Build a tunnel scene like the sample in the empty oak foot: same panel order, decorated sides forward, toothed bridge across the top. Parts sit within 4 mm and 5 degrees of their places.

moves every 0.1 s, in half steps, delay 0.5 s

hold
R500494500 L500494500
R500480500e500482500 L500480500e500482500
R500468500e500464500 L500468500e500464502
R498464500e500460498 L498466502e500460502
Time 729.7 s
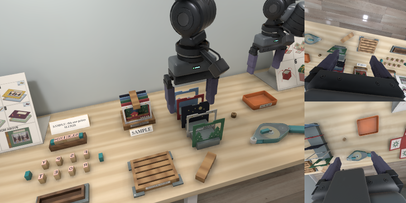C536 R597600420500600500597500526094e661571362 L521584352500600500403500474094e481493295

R500476500e500472498 L500476500e500472500
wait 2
L500498500
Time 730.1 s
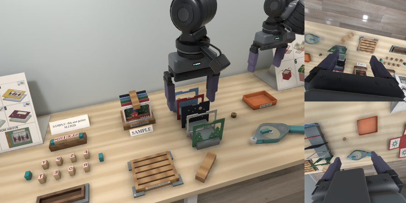C536 R597596420500600500597500525094e660570362 L521580352500600500403500474094e481492295

R500498500
hold
L501504504500502500460
L505514519500510500460
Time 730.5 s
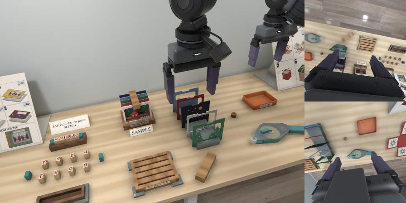C536 R597592420500600500597500526094e660563361 L521576352500600500403500474094e481486295

L511524541500522500460
L514538563500538500500
L519548576500554500500e507496606
L520550582500564500460e513516601
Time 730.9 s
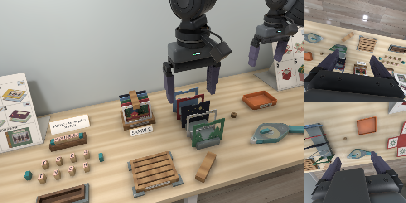C536 R597592420500600500597500526094e660563361 L521576353500600500403500475094e481486295

L521552582500572500460
L521554580502576500471
L519554580502578500500
L519556580500576500500e539516589
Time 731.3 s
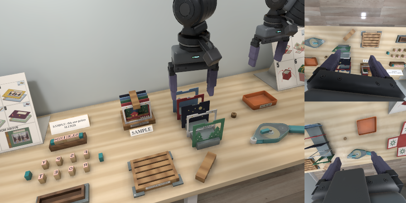C536 R597592420500600500597500525094e660563362 L523583363500600500400500497078e481483309

L519556580500572500500e544514586
L519558576502568500500e544534572
L518562572502562500500e547542565
L517568566500550500500e550546559
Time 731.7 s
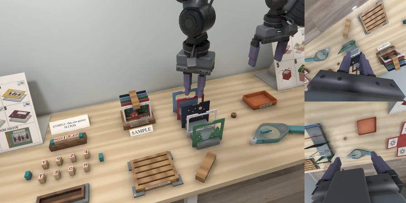C536 R597592420500600500597500525094e660563362 L527593379500600500410500543028e486487331

L514566563502536500500e551542554
L511556541502522500500
L505542519500512500500
L499522506
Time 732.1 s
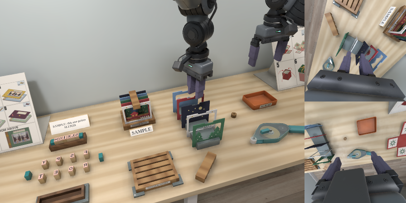C536 R597592420500600500597500525094e660563362 L532608398500600500451500587028e495492350

hold
hold
hold
L500518500
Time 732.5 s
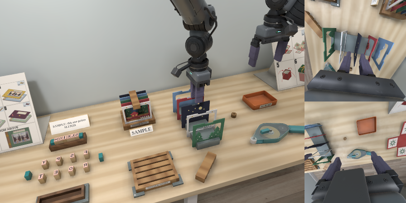C536 R597592420500600500597500525094e660564362 L535620409500600500473500596028e506501362

L498538502
L500542500
L502534500e507534493
L500518500
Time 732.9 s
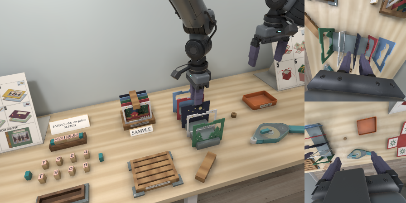C536 R597592420500600500597500526094e660563362 L535623410500600500475500597028e508503363

hold
L498500502
L500500500500500500472
hold
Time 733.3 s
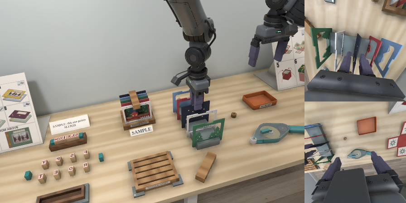C536 R597592420500600500597500525094e660564362 L535630410500600500475500597028e510507363

hold
hold
hold
hold
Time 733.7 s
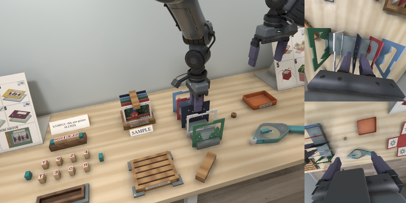C536 R597592420500600500597500526094e660563362 L535632410500600500475500597028e510510362

hold
hold
hold
hold
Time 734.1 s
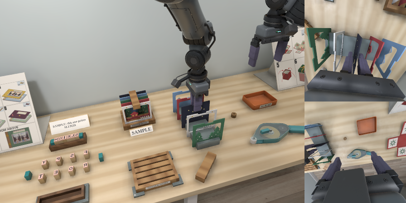C536 R597592420500600500597500526094e660563362 L535632410500600500475500597012e510510362

L500476500
L498450500
L495426497500500500500
L490412491
L478410479
L462420464e451446451
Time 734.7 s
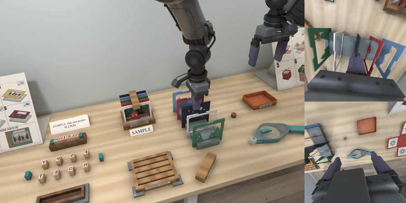C536 R597592420500600500597500526094e660563362 L535632410500600500475500597002e510510362

L447438448e450454439
L439456439e450466427
L434472434e455478424
L430484432
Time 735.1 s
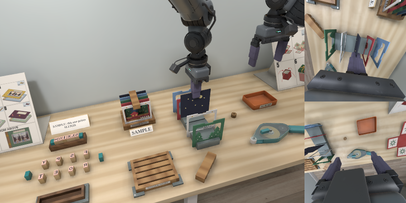C536 R597592420500600500597500526094e660563361 L533614409500600500475500597002e504501359

L428494431
L428502429
L430510430
L430520432e482516418
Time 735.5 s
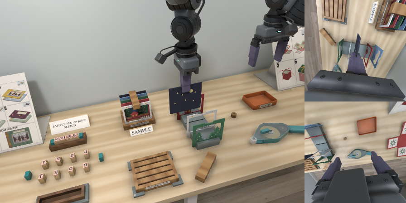C536 R597592420500600500597500526094e660563361 L523602399500600500475500597002e493492345

L435534436e488520429
L440548441e494516448
L452566455e499516482
L469578471e503526504
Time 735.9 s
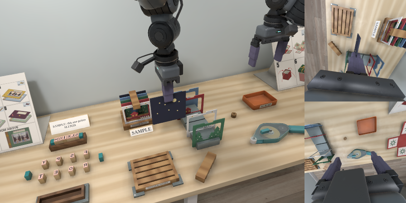C536 R597592420500600500597500526094e661563361 L507600383500600500475500597002e485489327

L486568486e505530515
L495550495
L498526500
hold
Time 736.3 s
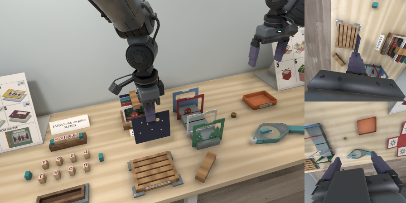C536 R597592420500600500597500525094e660563361 L491609368500600500475500597002e482493312

hold
hold
L500502500
L500506500
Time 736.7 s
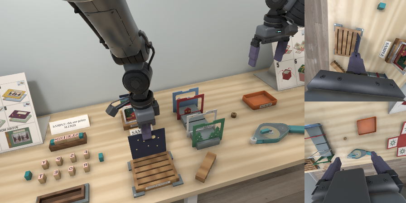C536 R597592420500600500597500525094e660564362 L489623365500600500475500597002e483498314

L500508502
L500510502
L500510500
L500512498
L500512500
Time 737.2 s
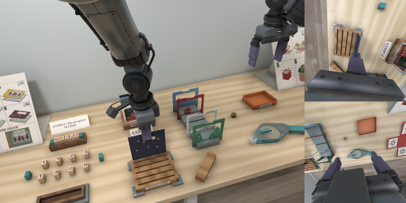C536 R597592420500600500597500526094e660564362 L488623365500600500475500597002e483499315

L500510500
L500510500
L500512500
L502512500
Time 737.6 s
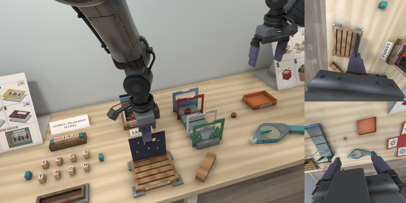C536 R597592420500600500597500526094e660564362 L488626365500600500475500597002e483500316

L500510500
L500510500
L500510500
L500510500
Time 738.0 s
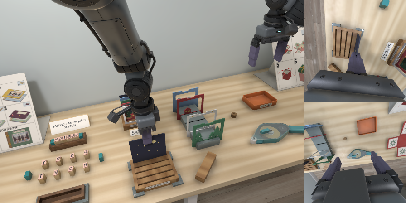C536 R597592420500600500597500526094e660564362 L488628365500600500475500597002e483501317

hold
L500502500
hold
hold
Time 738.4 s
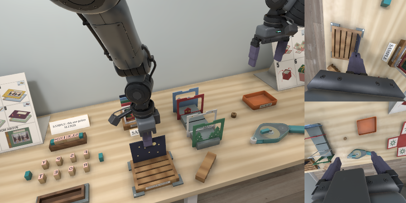C536 R597592420500600500597500526094e660564362 L488631365500600500475500597002e484503318

L500500500500500500510
hold
hold
hold
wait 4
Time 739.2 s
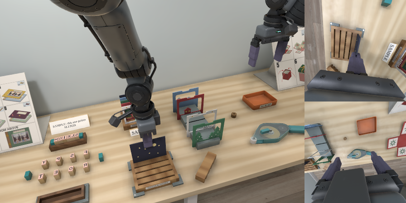C536 R597592420500600500597500525094e660564362 L488632365500600500475500597002e484503319

L500478500
L503456504
L511452520
L523462543500500500516
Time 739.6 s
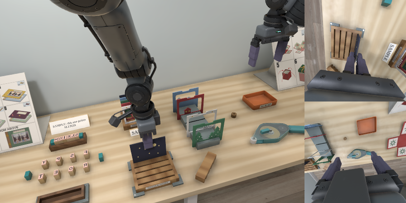C536 R597592420500600500597500526094e660564362 L488632365500600500475500597012e484503319

L538476569
L546486586
L552490593e526506583
L552494593
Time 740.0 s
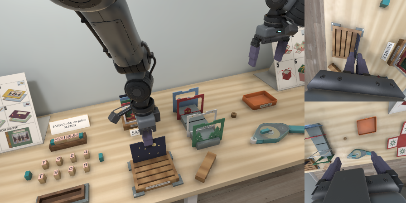C536 R597592420500600500597500526094e660564362 L489627365500600500475500597012e483501317

L550496593
L552500593
L552500593
L552500593
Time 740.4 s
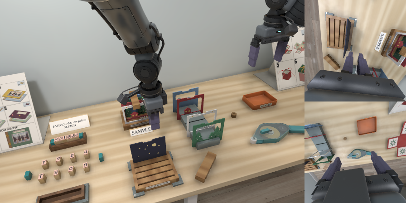C536 R597592420500600500597500526094e660564362 L496621379500600500475500597024e485501326

L552502593
L552502595
L551504591
L549508587
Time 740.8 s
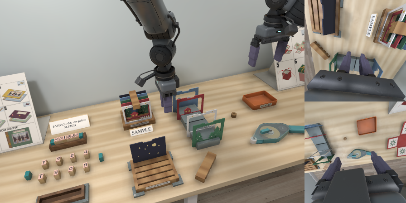C536 R597592420500600500597500526094e660563362 L506620397500600500475500597028e494503344

L538512569
L524512549
L510508523
L503504508
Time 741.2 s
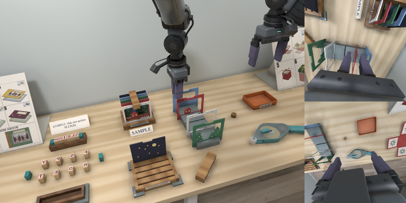C536 R597592420500600500597500526094e660563362 L517620418500600500475500597028e508508361

hold
hold
L498518500
L498536500
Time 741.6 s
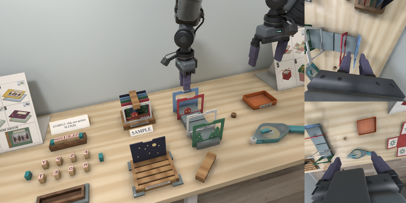C536 R597592420500600500597500525094e660563362 L527622436500600500475501597028e526513373

L502542500
L502534502
L500520500
hold
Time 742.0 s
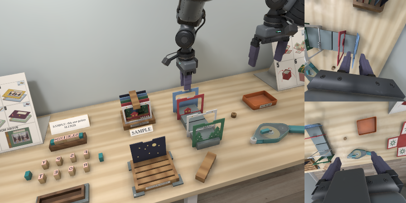C536 R597592420500600500597500526094e660563362 L528623437500600500475500597028e528514374

hold
L500500500500500500472
hold
hold
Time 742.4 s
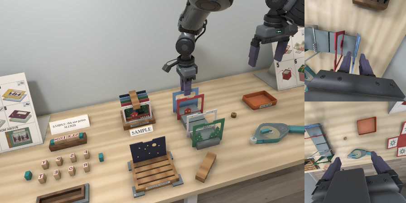C536 R597592420500600500597500525094e660563362 L528631437500600500475500597028e536520375

hold
hold
hold
hold
hold
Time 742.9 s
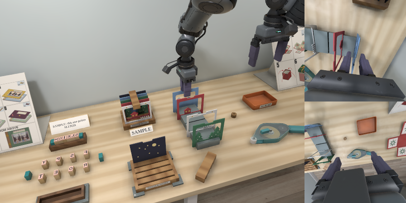C536 R597592420500600500597500526094e660563362 L528632437500600500475500597028e537521375

L500474500
L498446500e444450495
L493420495e429432489
L494406487e421428478
L485406468e415432463
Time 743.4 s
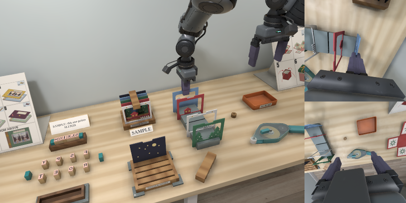C536 R597592420500600500597500526094e660563362 L528632437500600500475500597002e537521375

L473418448e412442447
L466436429e415450437
L462452417
L457468410
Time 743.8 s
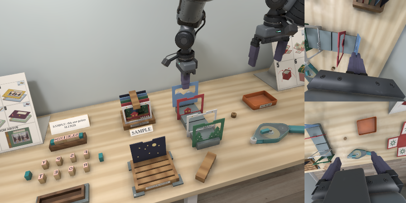C536 R597592420500600500597500526094e660563361 L528621436500600500475500597002e526512374

L455478408
L454486406
L454492406
L454498404
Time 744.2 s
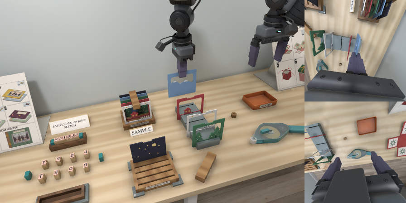C536 R597592420500600500597500526094e660564362 L523604428500600501475499597002e507498363

L454500404
L454502404
L454502406e477488411
L454506406
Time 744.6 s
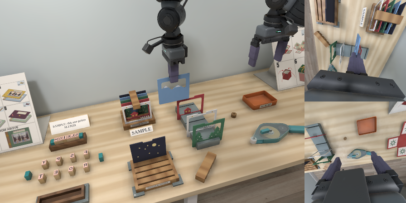C536 R597592420500600500597500526094e660564362 L512597406500600500475500597002e492494344

L455512410
L460538419
L469564436
L482584462
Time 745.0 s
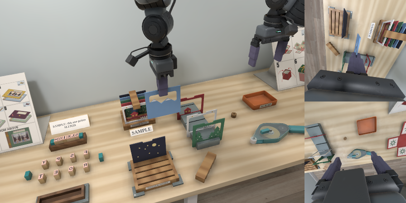C536 R597592420500600500597500526094e660564362 L502597385500600500475500597002e484492323

L491592485
L497578496
L500554500
L500528500
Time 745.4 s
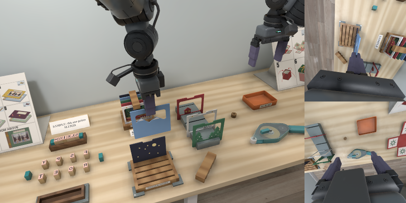C536 R597592420500600500597500526094e660564362 L493601365500600500475500597002e481492304

hold
hold
hold
hold
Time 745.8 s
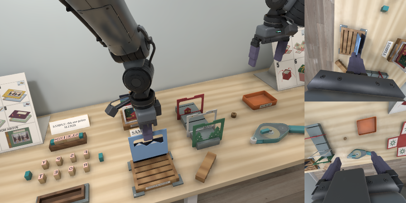C536 R597592420500600500597500525094e660564362 L490620360500600500475501597002e482497308

hold
L500504500
L500508500
L500510500
L500510500
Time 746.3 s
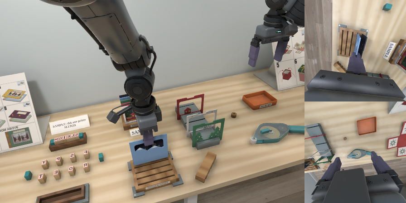C536 R597592420500600500597500526094e660564362 L490623360500600500475500597002e482499310

L500510500
L500510500
L500512500
L500512500e502500512
L500510500
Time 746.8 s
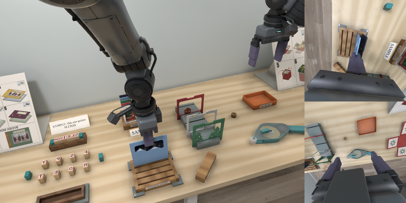C536 R597592420500600500597500526094e660564362 L490625360500600500475500597002e482499311

L500510500
L500512500
L500510500
L500510500
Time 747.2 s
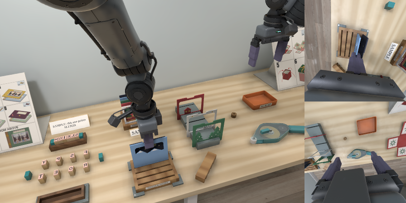C536 R597592420500600500597500526094e660564362 L490627360500600500475500597002e483501312

L502510500
L502508500
hold
hold
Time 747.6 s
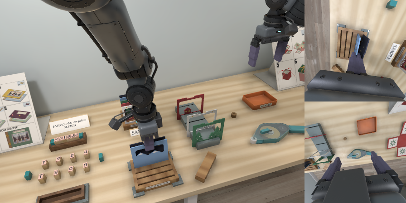C536 R597592420500600500597500526094e660563362 L490630360500600500475500597002e483501314

L500500498500500500510
hold
hold
hold
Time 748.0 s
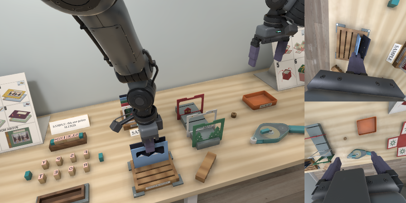C536 R597592420500600500597500525094e660563362 L490632360500600500475500597002e483502315

hold
L498500502
hold
hold
hold
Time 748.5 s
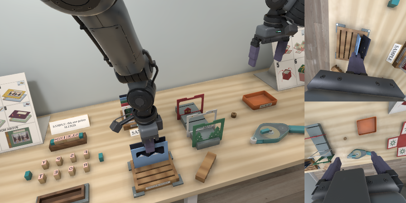C536 R597592420500600500597500525094e660563362 L490632360500600500475500597006e483502315

L500476500
L502452502
L515450506
L535462515500500500516
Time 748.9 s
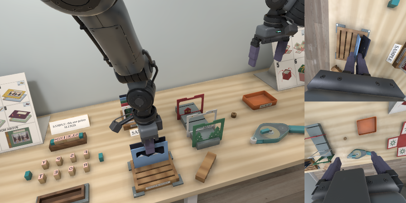C536 R597592420500600500597500526094e660563362 L490632360500600500475500597012e483502315

L563476528
L585486539
L599494545e513510567
L599498545
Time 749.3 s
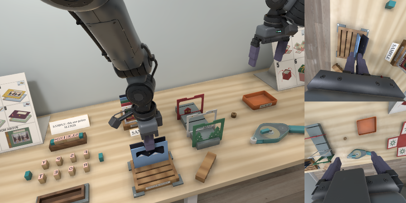C536 R597592420500600500597500525094e660563362 L490628360500600500475500597012e483500312

L599498545
L599502545
L599504545e536522581
L592506542e542522580
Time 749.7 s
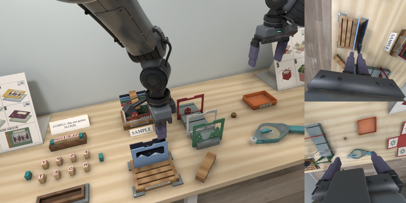C536 R597592420500600500597500526094e660563362 L500620364500600500475500597012e483499315

L572512533e537520563
L550516522
L524510510
L507504503
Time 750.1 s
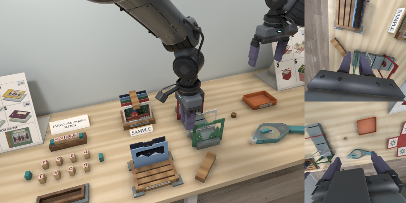C536 R597592420500600500597500526094e660563362 L525620375500600500475500597028e488503332

hold
hold
L500518500
L498536502
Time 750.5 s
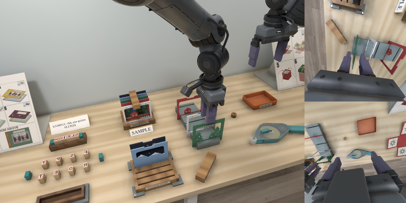C536 R597592420500600500597500525094e660563362 L541622383500600500475500597028e496507346

L500542502
L500534500
L500518500
hold
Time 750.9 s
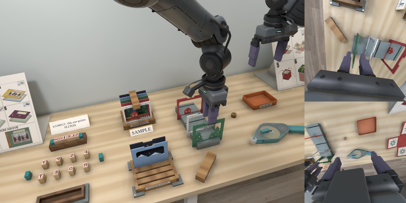C536 R597592420500600500597500526094e660563362 L542623383500600500475500597028e496508346

L500500500
L500500500500500500472
hold
hold
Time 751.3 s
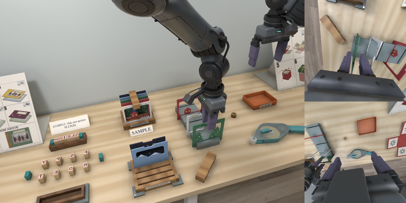C536 R597592420500600500597500525094e660563362 L542631384500600500475500597028e498513347

hold
hold
hold
hold
hold
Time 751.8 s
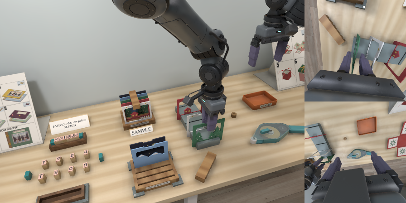C536 R597592420500600500597500526094e660563362 L542632383500600500475500597027e499513347

L500474500
L500444500
L493420497
L487406492e469444475
L466406479e465440459
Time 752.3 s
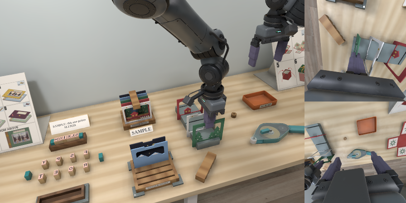C536 R597592420500600500597500526094e660563362 L542632383500600500475500597002e499513348

L446418468
L428442457
L415462451
L408478448
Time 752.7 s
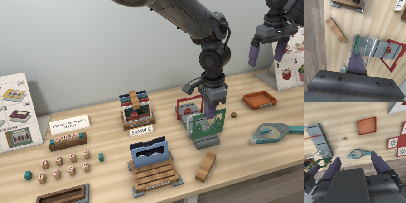C536 R597592420500600500597500526094e660563361 L542621383500600500475500597002e495507345

L406492446
L406500446
L408506448
L415524451
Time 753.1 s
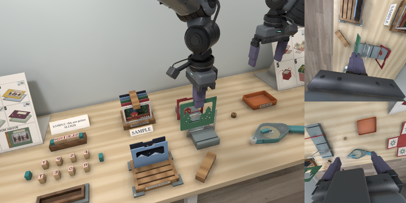C536 R597592420500600500597500526094e660563361 L531603377500600500475500597002e486496331

L422548454
L442574465
L464588480e500514524
L485578492
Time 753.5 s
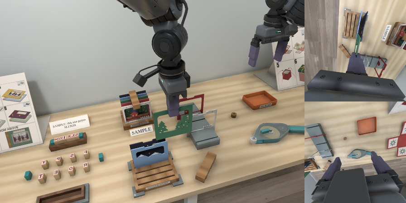C536 R597592420500600500597500526094e660563361 L510600365500600500475500597002e481493309

L494554499
L500530498
hold
hold
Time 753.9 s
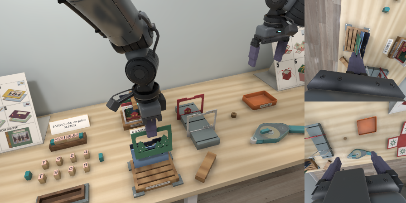C536 R597592420500600500597500526094e660563361 L493613355500600499475501597002e481494300

hold
L500500500
L500504500
L500506500
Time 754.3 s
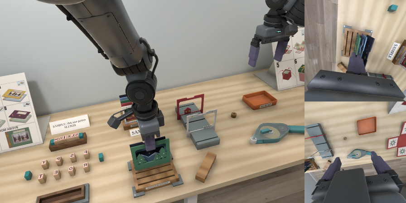C536 R597592420500600500597500526094e660563362 L491623354500600500475500597002e482497306

L500508500
L500510500
L500512500
L498512500
L498512500
L500510500
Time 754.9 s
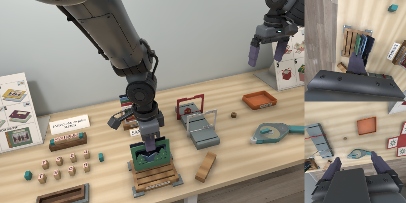C536 R597592420500600500597500526094e660563362 L491624354500600500475500597002e482498307

L502510500
L500510500
L500512500
L500512500
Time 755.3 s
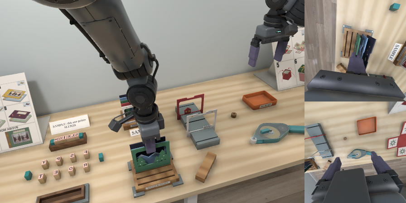C536 R597592420500600500597500526094e660563362 L491626355500600500475500597002e482499308

L500510500
L500510500e502510498
L500508500
hold
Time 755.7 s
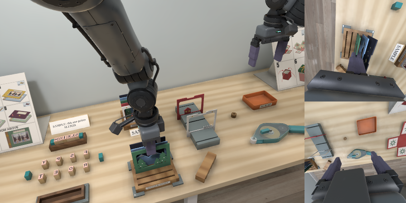C536 R597592420500600500597500526094e660563362 L491629355500600500475500597002e482500310

hold
L500500500500500500510
hold
hold
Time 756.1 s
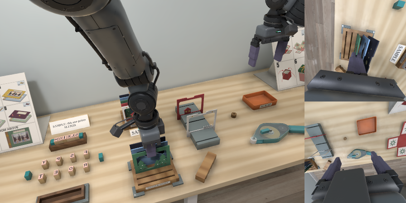C536 R597592420500600500597500525094e660563362 L491631355500600500475500597002e483502310

hold
hold
hold
hold
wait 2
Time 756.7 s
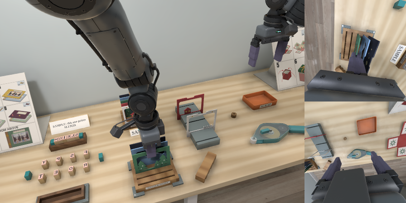C536 R597592420500600500597500526094e660563362 L491632355500600500475500597002e483502310

hold
L500476500
L500454502
L506452513
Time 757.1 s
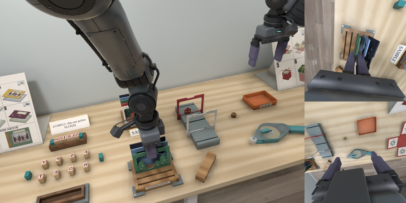C536 R597592420500600500597500526094e660563362 L491632355500600500475500597012e483502310

L517464530500500500516
L534476557
L547486579
L553492591
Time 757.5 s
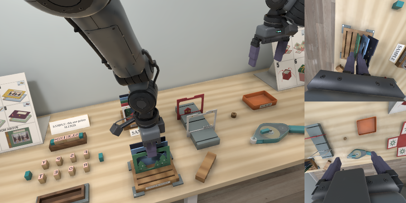C536 R597592420500600500597500525094e660563362 L492630355500600500475500597012e482501309

L554494593
L554498593e527514593
L554498593
L554500593
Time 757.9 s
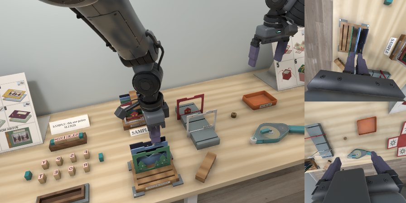C536 R597592420500600500597500526094e660563362 L495621361500600500475500597012e482499310

L554500593
L555502590
L553502591
L553506591
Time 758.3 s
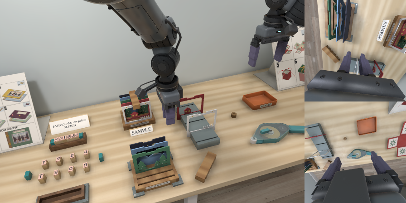C536 R597592420500600500597500526094e660563362 L509620384500600500475500597028e487502329

L551508587e569512576
L541512566
L528512546
L514508522
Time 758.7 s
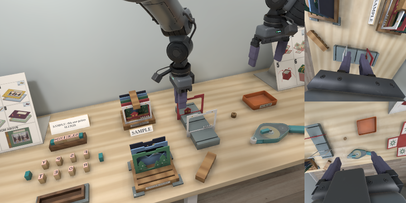C536 R597592420500600500597500525094e660563362 L519620402500600500475500597028e496506347

L503502508
L498500500
hold
L500504500
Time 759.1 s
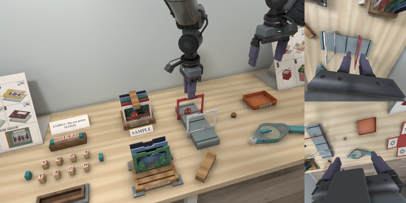C536 R597592420500600500597500525094e660563362 L531622421500600500475500597028e510510363

L498520502
L498536502
L500540502
L498534500
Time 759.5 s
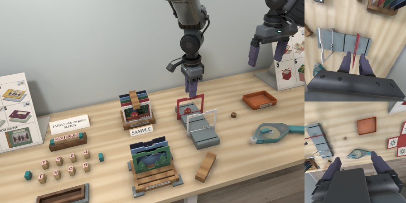C536 R597592420500600500597500526094e660563361 L531623423500600500475500597028e514511365

L498518502
L500506500
hold
L500500500500500500472
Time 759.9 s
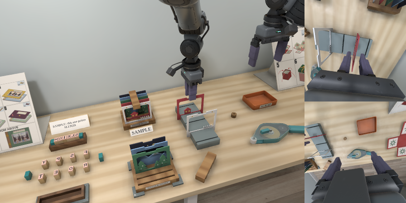C536 R597592420500600500597500526094e660563361 L531627423500600500475500597028e516513366

hold
hold
hold
hold
hold
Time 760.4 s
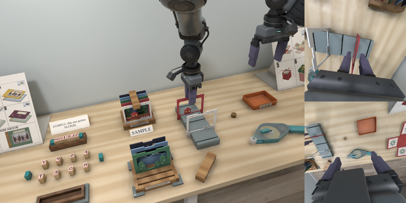C536 R597592420500600500597500526094e660563361 L531632423500600500475500597028e518517366

hold
hold
hold
hold
L500476500
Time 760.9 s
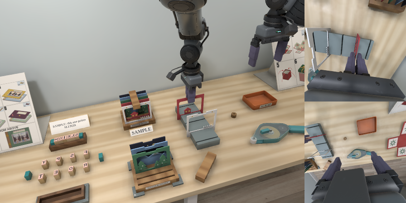C536 R597592420500600500597500526094e660563361 L531632423500600500475500597002e518517366

L500448498
L495422497
L492408489
L485408470e444440467
L476418451
L467436433
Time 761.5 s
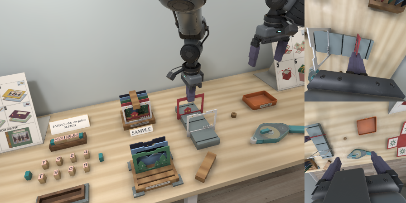C536 R597592420500600500597500525094e660563361 L532630423500600500475500597002e517515366

L461450423
L456466416
L453476410
L453488408
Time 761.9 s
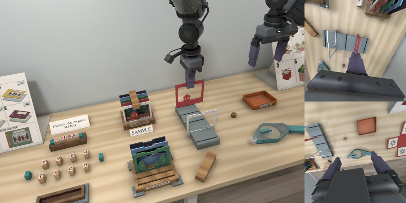C536 R597592420500600500597500525094e660563361 L530611420500600501475499597002e507504361

L453494408
L455498408
L455500408e474484405
L453500408
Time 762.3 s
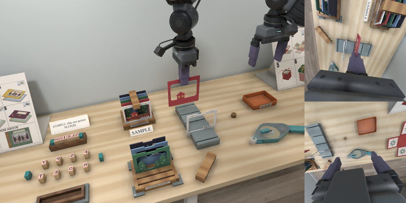C536 R597592420500600500597500526094e660563361 L521599404500600500475500597002e493496345

L453500410
L453506408
L455516410
L461540423
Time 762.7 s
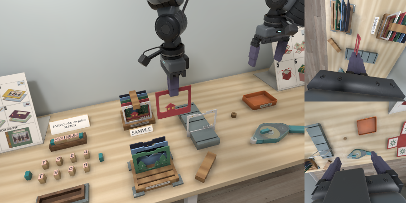C536 R597592420500600500597500526094e660563361 L512597386500600500475500597002e484494324

L468564438
L480584465
L491592483
L497576494
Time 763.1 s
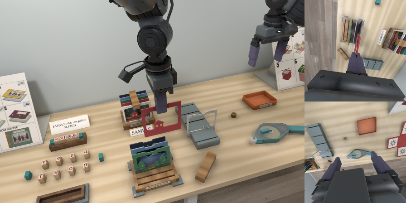C536 R597592420500600500597500526094e660563361 L500598363500600500475500597002e481492302

L500552498
L500526500
hold
hold
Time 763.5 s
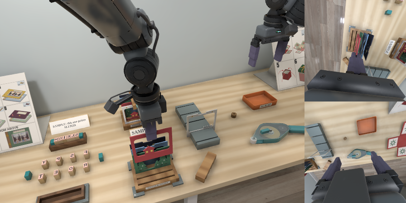C536 R597592420500600500597500525094e660563361 L493611350500600500475500597002e482493295

hold
L500500500
L500502500
L498506500
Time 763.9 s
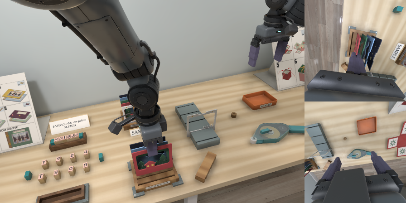C536 R597592420500600500597500526094e660563362 L493623349500600500475500597002e482498301

L498508500
L500510500
L500510500
L500510500
L500512498
L500512498e500500512
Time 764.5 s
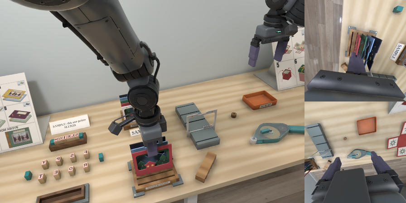C536 R597592420500600500597500526094e660563362 L493623349500600500475500597002e482498301

L500510500
L500510500
L500512500
L500512500
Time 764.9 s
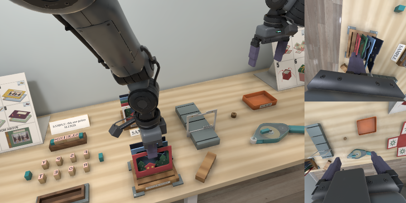C536 R597592420500600500597500526094e660563362 L493626349500600500475500597002e482499303

L500510500
L500510500
L500510500
L500506500
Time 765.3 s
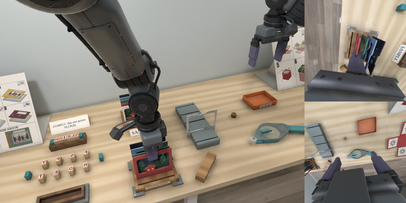C536 R597592420500600500597500526094e660563361 L493628349500600500475500597002e482499305

hold
hold
L500500500500500500510
hold
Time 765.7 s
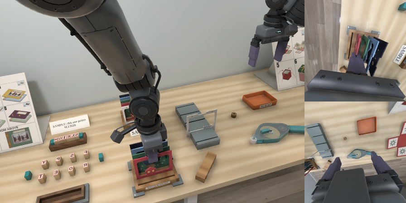C536 R597592420500600500597500526094e660563361 L493631349500600500475500597002e482501306

hold
hold
hold
hold
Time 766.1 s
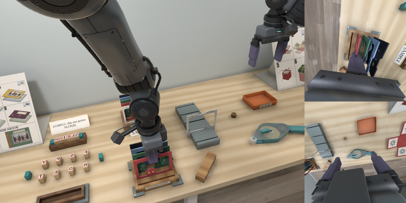C536 R597592420500600500597500526094e660563361 L493632349500600500475500597002e482501307

hold
hold
L500476500
L502454502
L508452511
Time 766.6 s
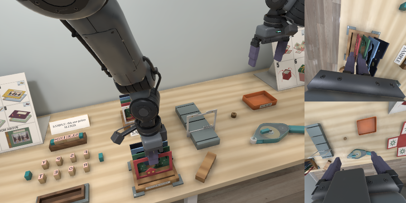C536 R597592420500600500597500526094e660563361 L493632349500600500475500597012e482501307

L522462525500500500516
L544474545
L561486563
L571494574
L573496577e515514589
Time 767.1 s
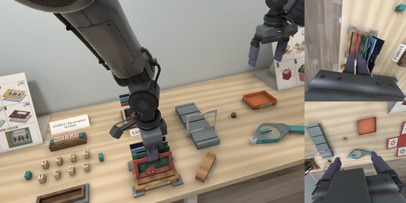C536 R597592420500600500597500526094e660563361 L493625349500600500475500597012e482499304

L573498575
L571498577
L573502575
L573504575
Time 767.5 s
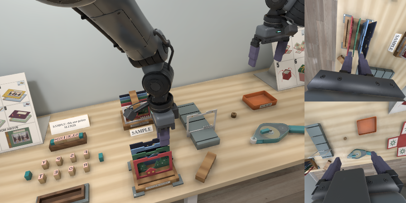C536 R597592420500600500597500526094e660563361 L502621358500600500475500597021e482499309

L571506574e545516588
L568506570
L554510556
L536514537
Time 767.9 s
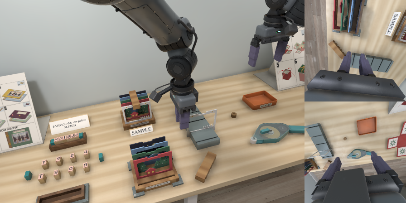C536 R597592420500600500597500526094e660563362 L520620377500600500475500597028e486502328

L517510517
hold
hold
hold
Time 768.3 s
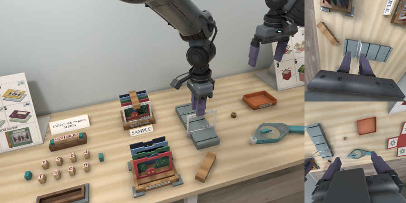C536 R597592420500600500597500525094e660563362 L533621392500600500475500597028e496507346

L500520500
L500538500
L502542498
L500534500
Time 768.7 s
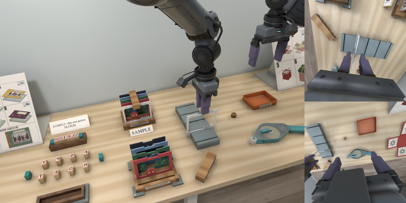C536 R597592420500600500597500526094e660563362 L539623397500600500475500597028e500509352

L498518500
hold
L500500500
L500500500500500500472
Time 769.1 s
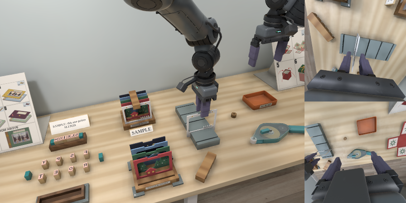C536 R597592420500600500597500526094e660563362 L538627397500600500475500597028e501511352

hold
hold
hold
hold
hold
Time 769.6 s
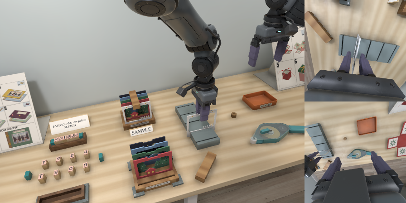C536 R597592420500600500597500526094e660563362 L538632396500600500475500597028e503514353

hold
hold
L500474500
L500444500
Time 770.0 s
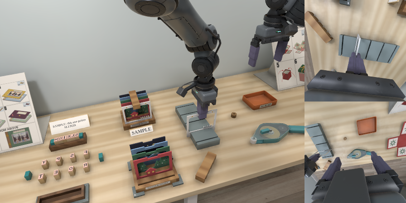C536 R597592420500600500597500526094e660563362 L538632396500600500475500597002e503514353

L493418495e473452486
L488404488e466440477
L475404470
L459416450
L447438434
L437458425
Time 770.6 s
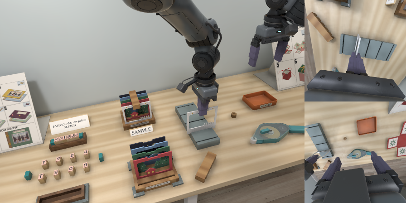C536 R597592420500600500597500525094e660563362 L538626396500600500475500597002e501511351

L432476418
L430486416
L432496416
L432500416
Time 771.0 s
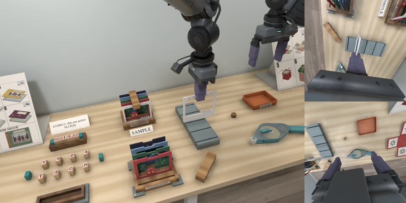C536 R597592420500600500597500526094e660563361 L533605390500600500475500597002e492499342

L430502416
L432506418
L437528425
L447554436
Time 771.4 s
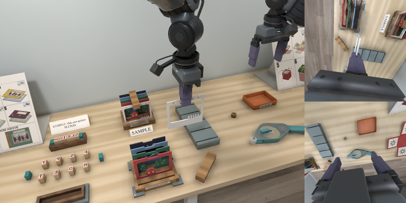C536 R597592420500600500597500526094e660563361 L520599375500600500475500597002e483494319

L465578457
L480592477
L492582491
L497558496e496512539
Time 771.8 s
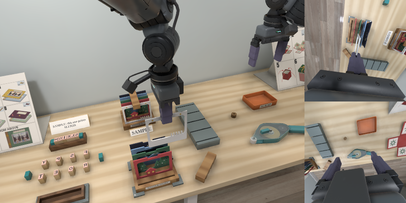C536 R597592420500600500597500526094e660563361 L503599354500600500475500597002e482492295

L500530500e498504527
Le499500508
hold
hold
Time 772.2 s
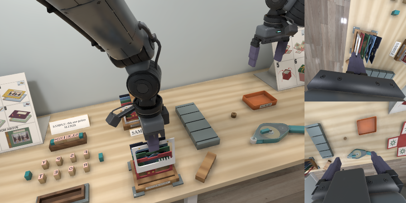C536 R597592420500600500597500525094e660563362 L494615344500600500475500597002e482494292

L500500500
L498504500
L498508498
L500510500
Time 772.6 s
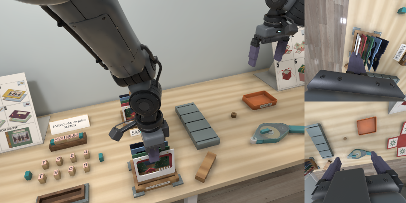C536 R597592420500600500597500526094e660563362 L494623344500600500475500597002e482496298

L502510500
L500510500
L500512498
L500512500
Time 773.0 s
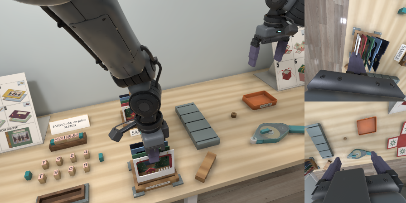C536 R597592420500600500597500525094e660563362 L494624344500600500475500597002e482496298

L500510500e502512500
L500510500
L500512498
L500512500
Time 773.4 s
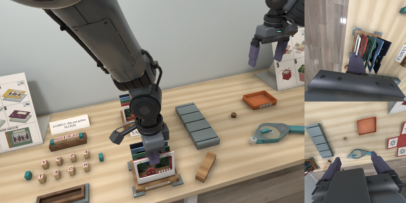C536 R597592420500600500597500526094e660563362 L494626344500600500475500597002e482497300

L500510502
L500510500
L500510500
L500508500
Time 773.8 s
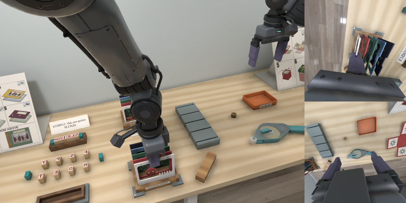C536 R597592420500600500597500526094e660563362 L494629343500600500475500597002e482499300

hold
L500500500
hold
hold
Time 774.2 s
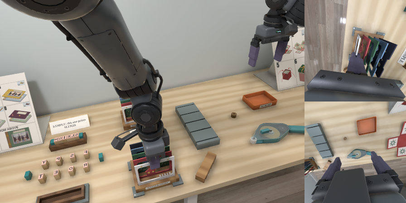C536 R597592420500600500597500526094e660563362 L494631344500600500475500597002e482500302

hold
hold
hold
L500500500500500500510
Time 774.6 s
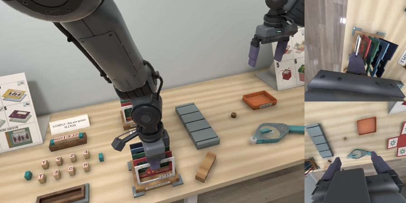C536 R597592420500600500597500526094e660563362 L494632344500600500475500597002e482500302

hold
hold
hold
hold
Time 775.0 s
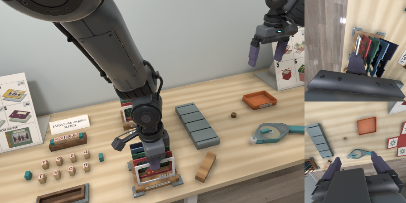C536 R597592420500600500597500526094e660563362 L494632344500600500475500597002e482500302

hold
hold
hold
hold
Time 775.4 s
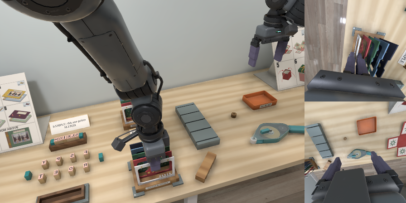C536 R597592420500600500597500526094e660563362 L494632344500600500475500597012e482500302

hold
hold
L500476500
L502454502500498500540
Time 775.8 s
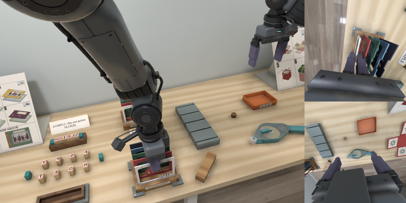C536 R597592420500600500597500526094e660563362 L494632344500600500475500597012e482500302

L519452505500492500540
L543462513500484500540
L560476519500476500540
L564486520500468500540
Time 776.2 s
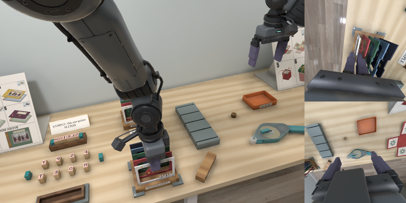C536 R597592420500600500597500526094e660563362 L494632344500600500475500597012e482500302

L564494520498466500500
L560498519498464500500
L558502519500464500500
L557504517500464498500
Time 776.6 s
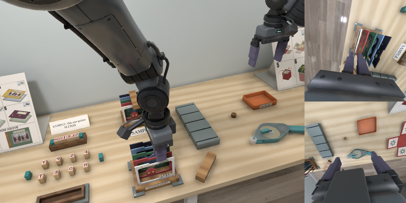C536 R597592420500600500597500525094e660563361 L500622346500600500466500594021e482497298

L557512517500464498500e508520547
L560522519500466500500e511526557
L562544520500470500500e519540564
L558568519500472500500e527554565
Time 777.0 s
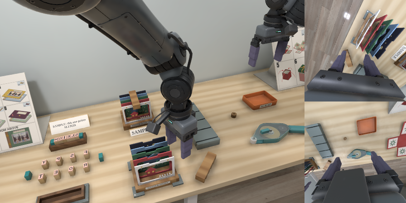C536 R597592420500600500597500525094e660563362 L512620349499600500446500584054e482500304

L545586513500480500500e532560558
L528592508500490500500
L513576504
L504554501
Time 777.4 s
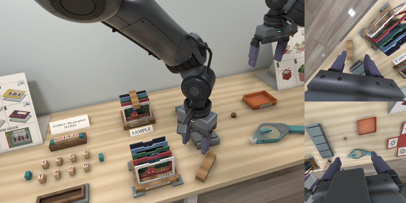C536 R597592420500600500597500525094e660563362 L527624354500600500423500564054e484504315

L500528502502500500500
hold
hold
hold
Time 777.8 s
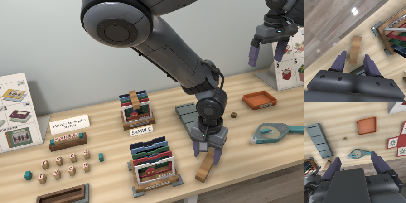C536 R597592420500600500597500526094e660563362 L536643357500600499416501554054e491517327

hold
L500512500
L500522502500500500460
L500516502500500500460
L500504502500500500460
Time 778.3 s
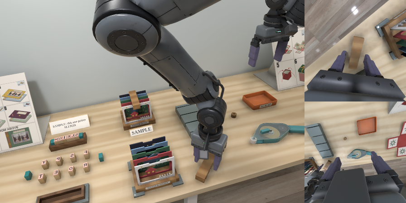C536 R597592420500600500597500526094e660563362 L536648357500600500416500554054e493522329

hold
L500500500
L500500500500500500460
hold
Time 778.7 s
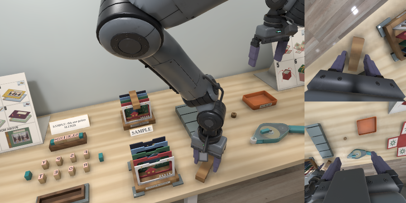C536 R597592420500600500597500526094e660563362 L536651357500600500416500554054e494523330

hold
hold
hold
L500476500
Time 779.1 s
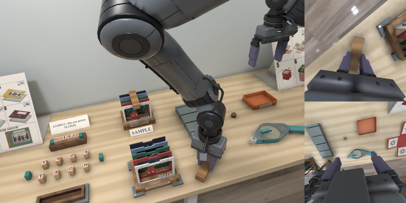C536 R597592420500600500597500526094e660563362 L536651357500600500416500554029e494524330

L498450498e480466491
L490426500500498500500
L482410499500494500500
L467408497500486500500
L453416498498480500500
L445438497498474500500
L441458498500468500500
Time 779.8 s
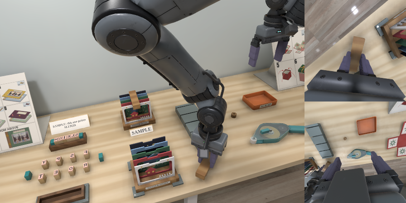C536 R597592420500600500597500526094e660563362 L536646357500600500416500554029e492520329

L442476495500466500500
L447488497500466500500
L449496498500466500500
L449498496500466500500
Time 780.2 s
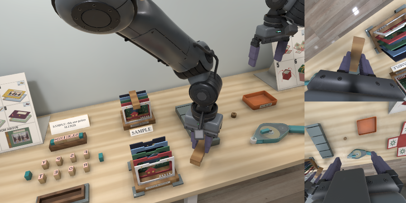C536 R597592420500600500597500526094e660563361 L529626357500600500411500546029e485508319

L447500497500466500500
L445500497500466500500
L441500498500466500500
L439500496500468500500
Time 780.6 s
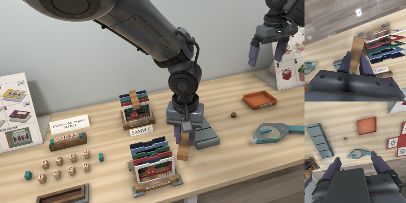C536 R597592420500600500597500526094e660563361 L517620356500600500402500522029e483503309

L443500497500474500500
L453500498500480502500e499492494
L473500496e498490502
L492498499500498500500e500498498
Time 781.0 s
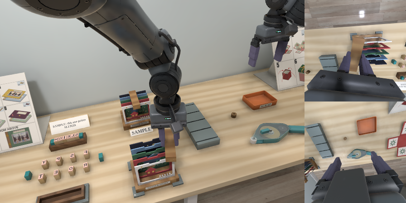C536 R597592420500600500597500526094e660563361 L506620355500600500400500499029e482501305

Le500500500
hold
hold
L500502500
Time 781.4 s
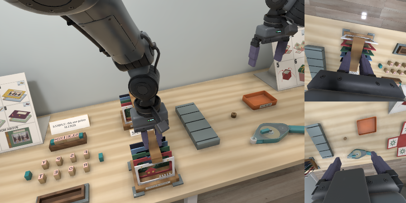C536 R597592420500600500597500525094e660563361 L493620355500600500403500476029e482499302

L500506500
L502508500
L502510500
L500512500
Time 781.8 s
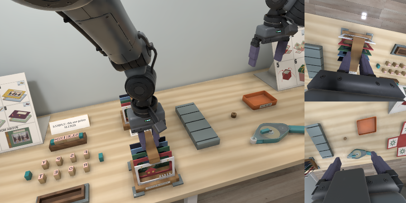C536 R597592420500600500597500526094e660563362 L491620354500600500403500475029e482498302

L500512500
L500510500
L500510500
L500512500
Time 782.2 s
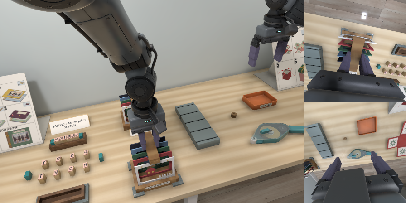C536 R597592420500600500597500526094e660563362 L492621354500600500403500475029e482499303

L500512500
L500510498
L500508498
L500506500
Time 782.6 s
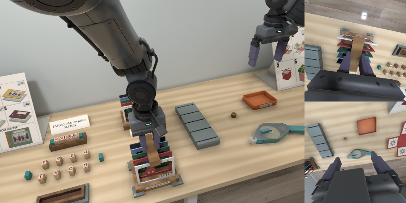C536 R597592420500600500597500526094e660563362 L492623354500600500403500475029e482500304

hold
hold
L500500500
hold
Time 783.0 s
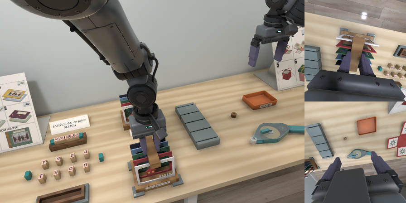C536 R597592420500600500597500526094e660563362 L492626354500600500403500475029e482501305

hold
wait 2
L500500500500500500514
hold
hold
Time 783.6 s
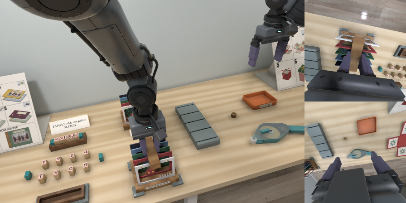C536 R597592420500600500597500526094e660563361 L492626354500600500403500475029e482501305

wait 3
L500490500500500500514
L502472500
L506448497500500500538
L511424494
L523414492
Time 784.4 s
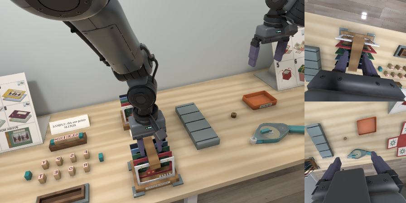C536 R597592420500600500597500526094e660563362 L491626354500600500403500475043e482501305

L535420488
L535442488
L523468492
L512486496
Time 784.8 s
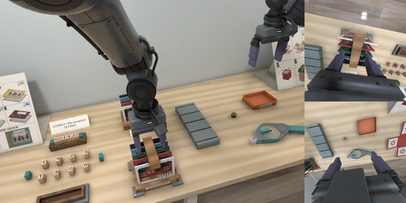C536 R597592420500600500597500526094e660563362 L492620354500600500403500475071e482498302

hold
hold
L500500502
hold
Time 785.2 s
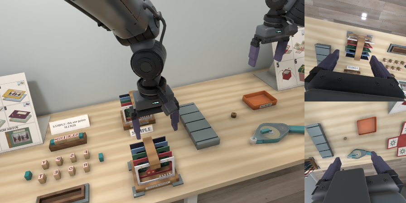C536 R597592420500600500597500526094e660563361 L498603352500600500403500475094e482493293

hold
hold
hold
hold
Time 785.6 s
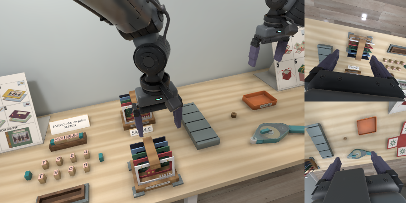C536 R597592420500600500597500526094e660563361 L500602351500600500403500475094e482492292

hold
hold
hold
hold
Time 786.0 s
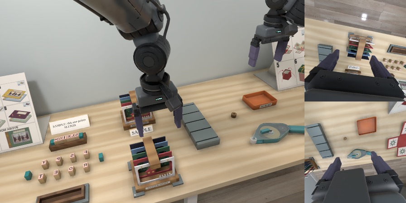C536 R597592420500600500597500526094e660563362 L500602352500600500403500475094e482492292

hold
hold
hold
hold
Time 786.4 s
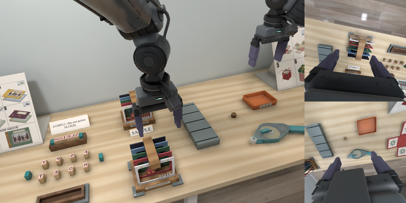C536 R597592420500600500597500526094e660563362 L500602352500600500403500475094e482492292

done
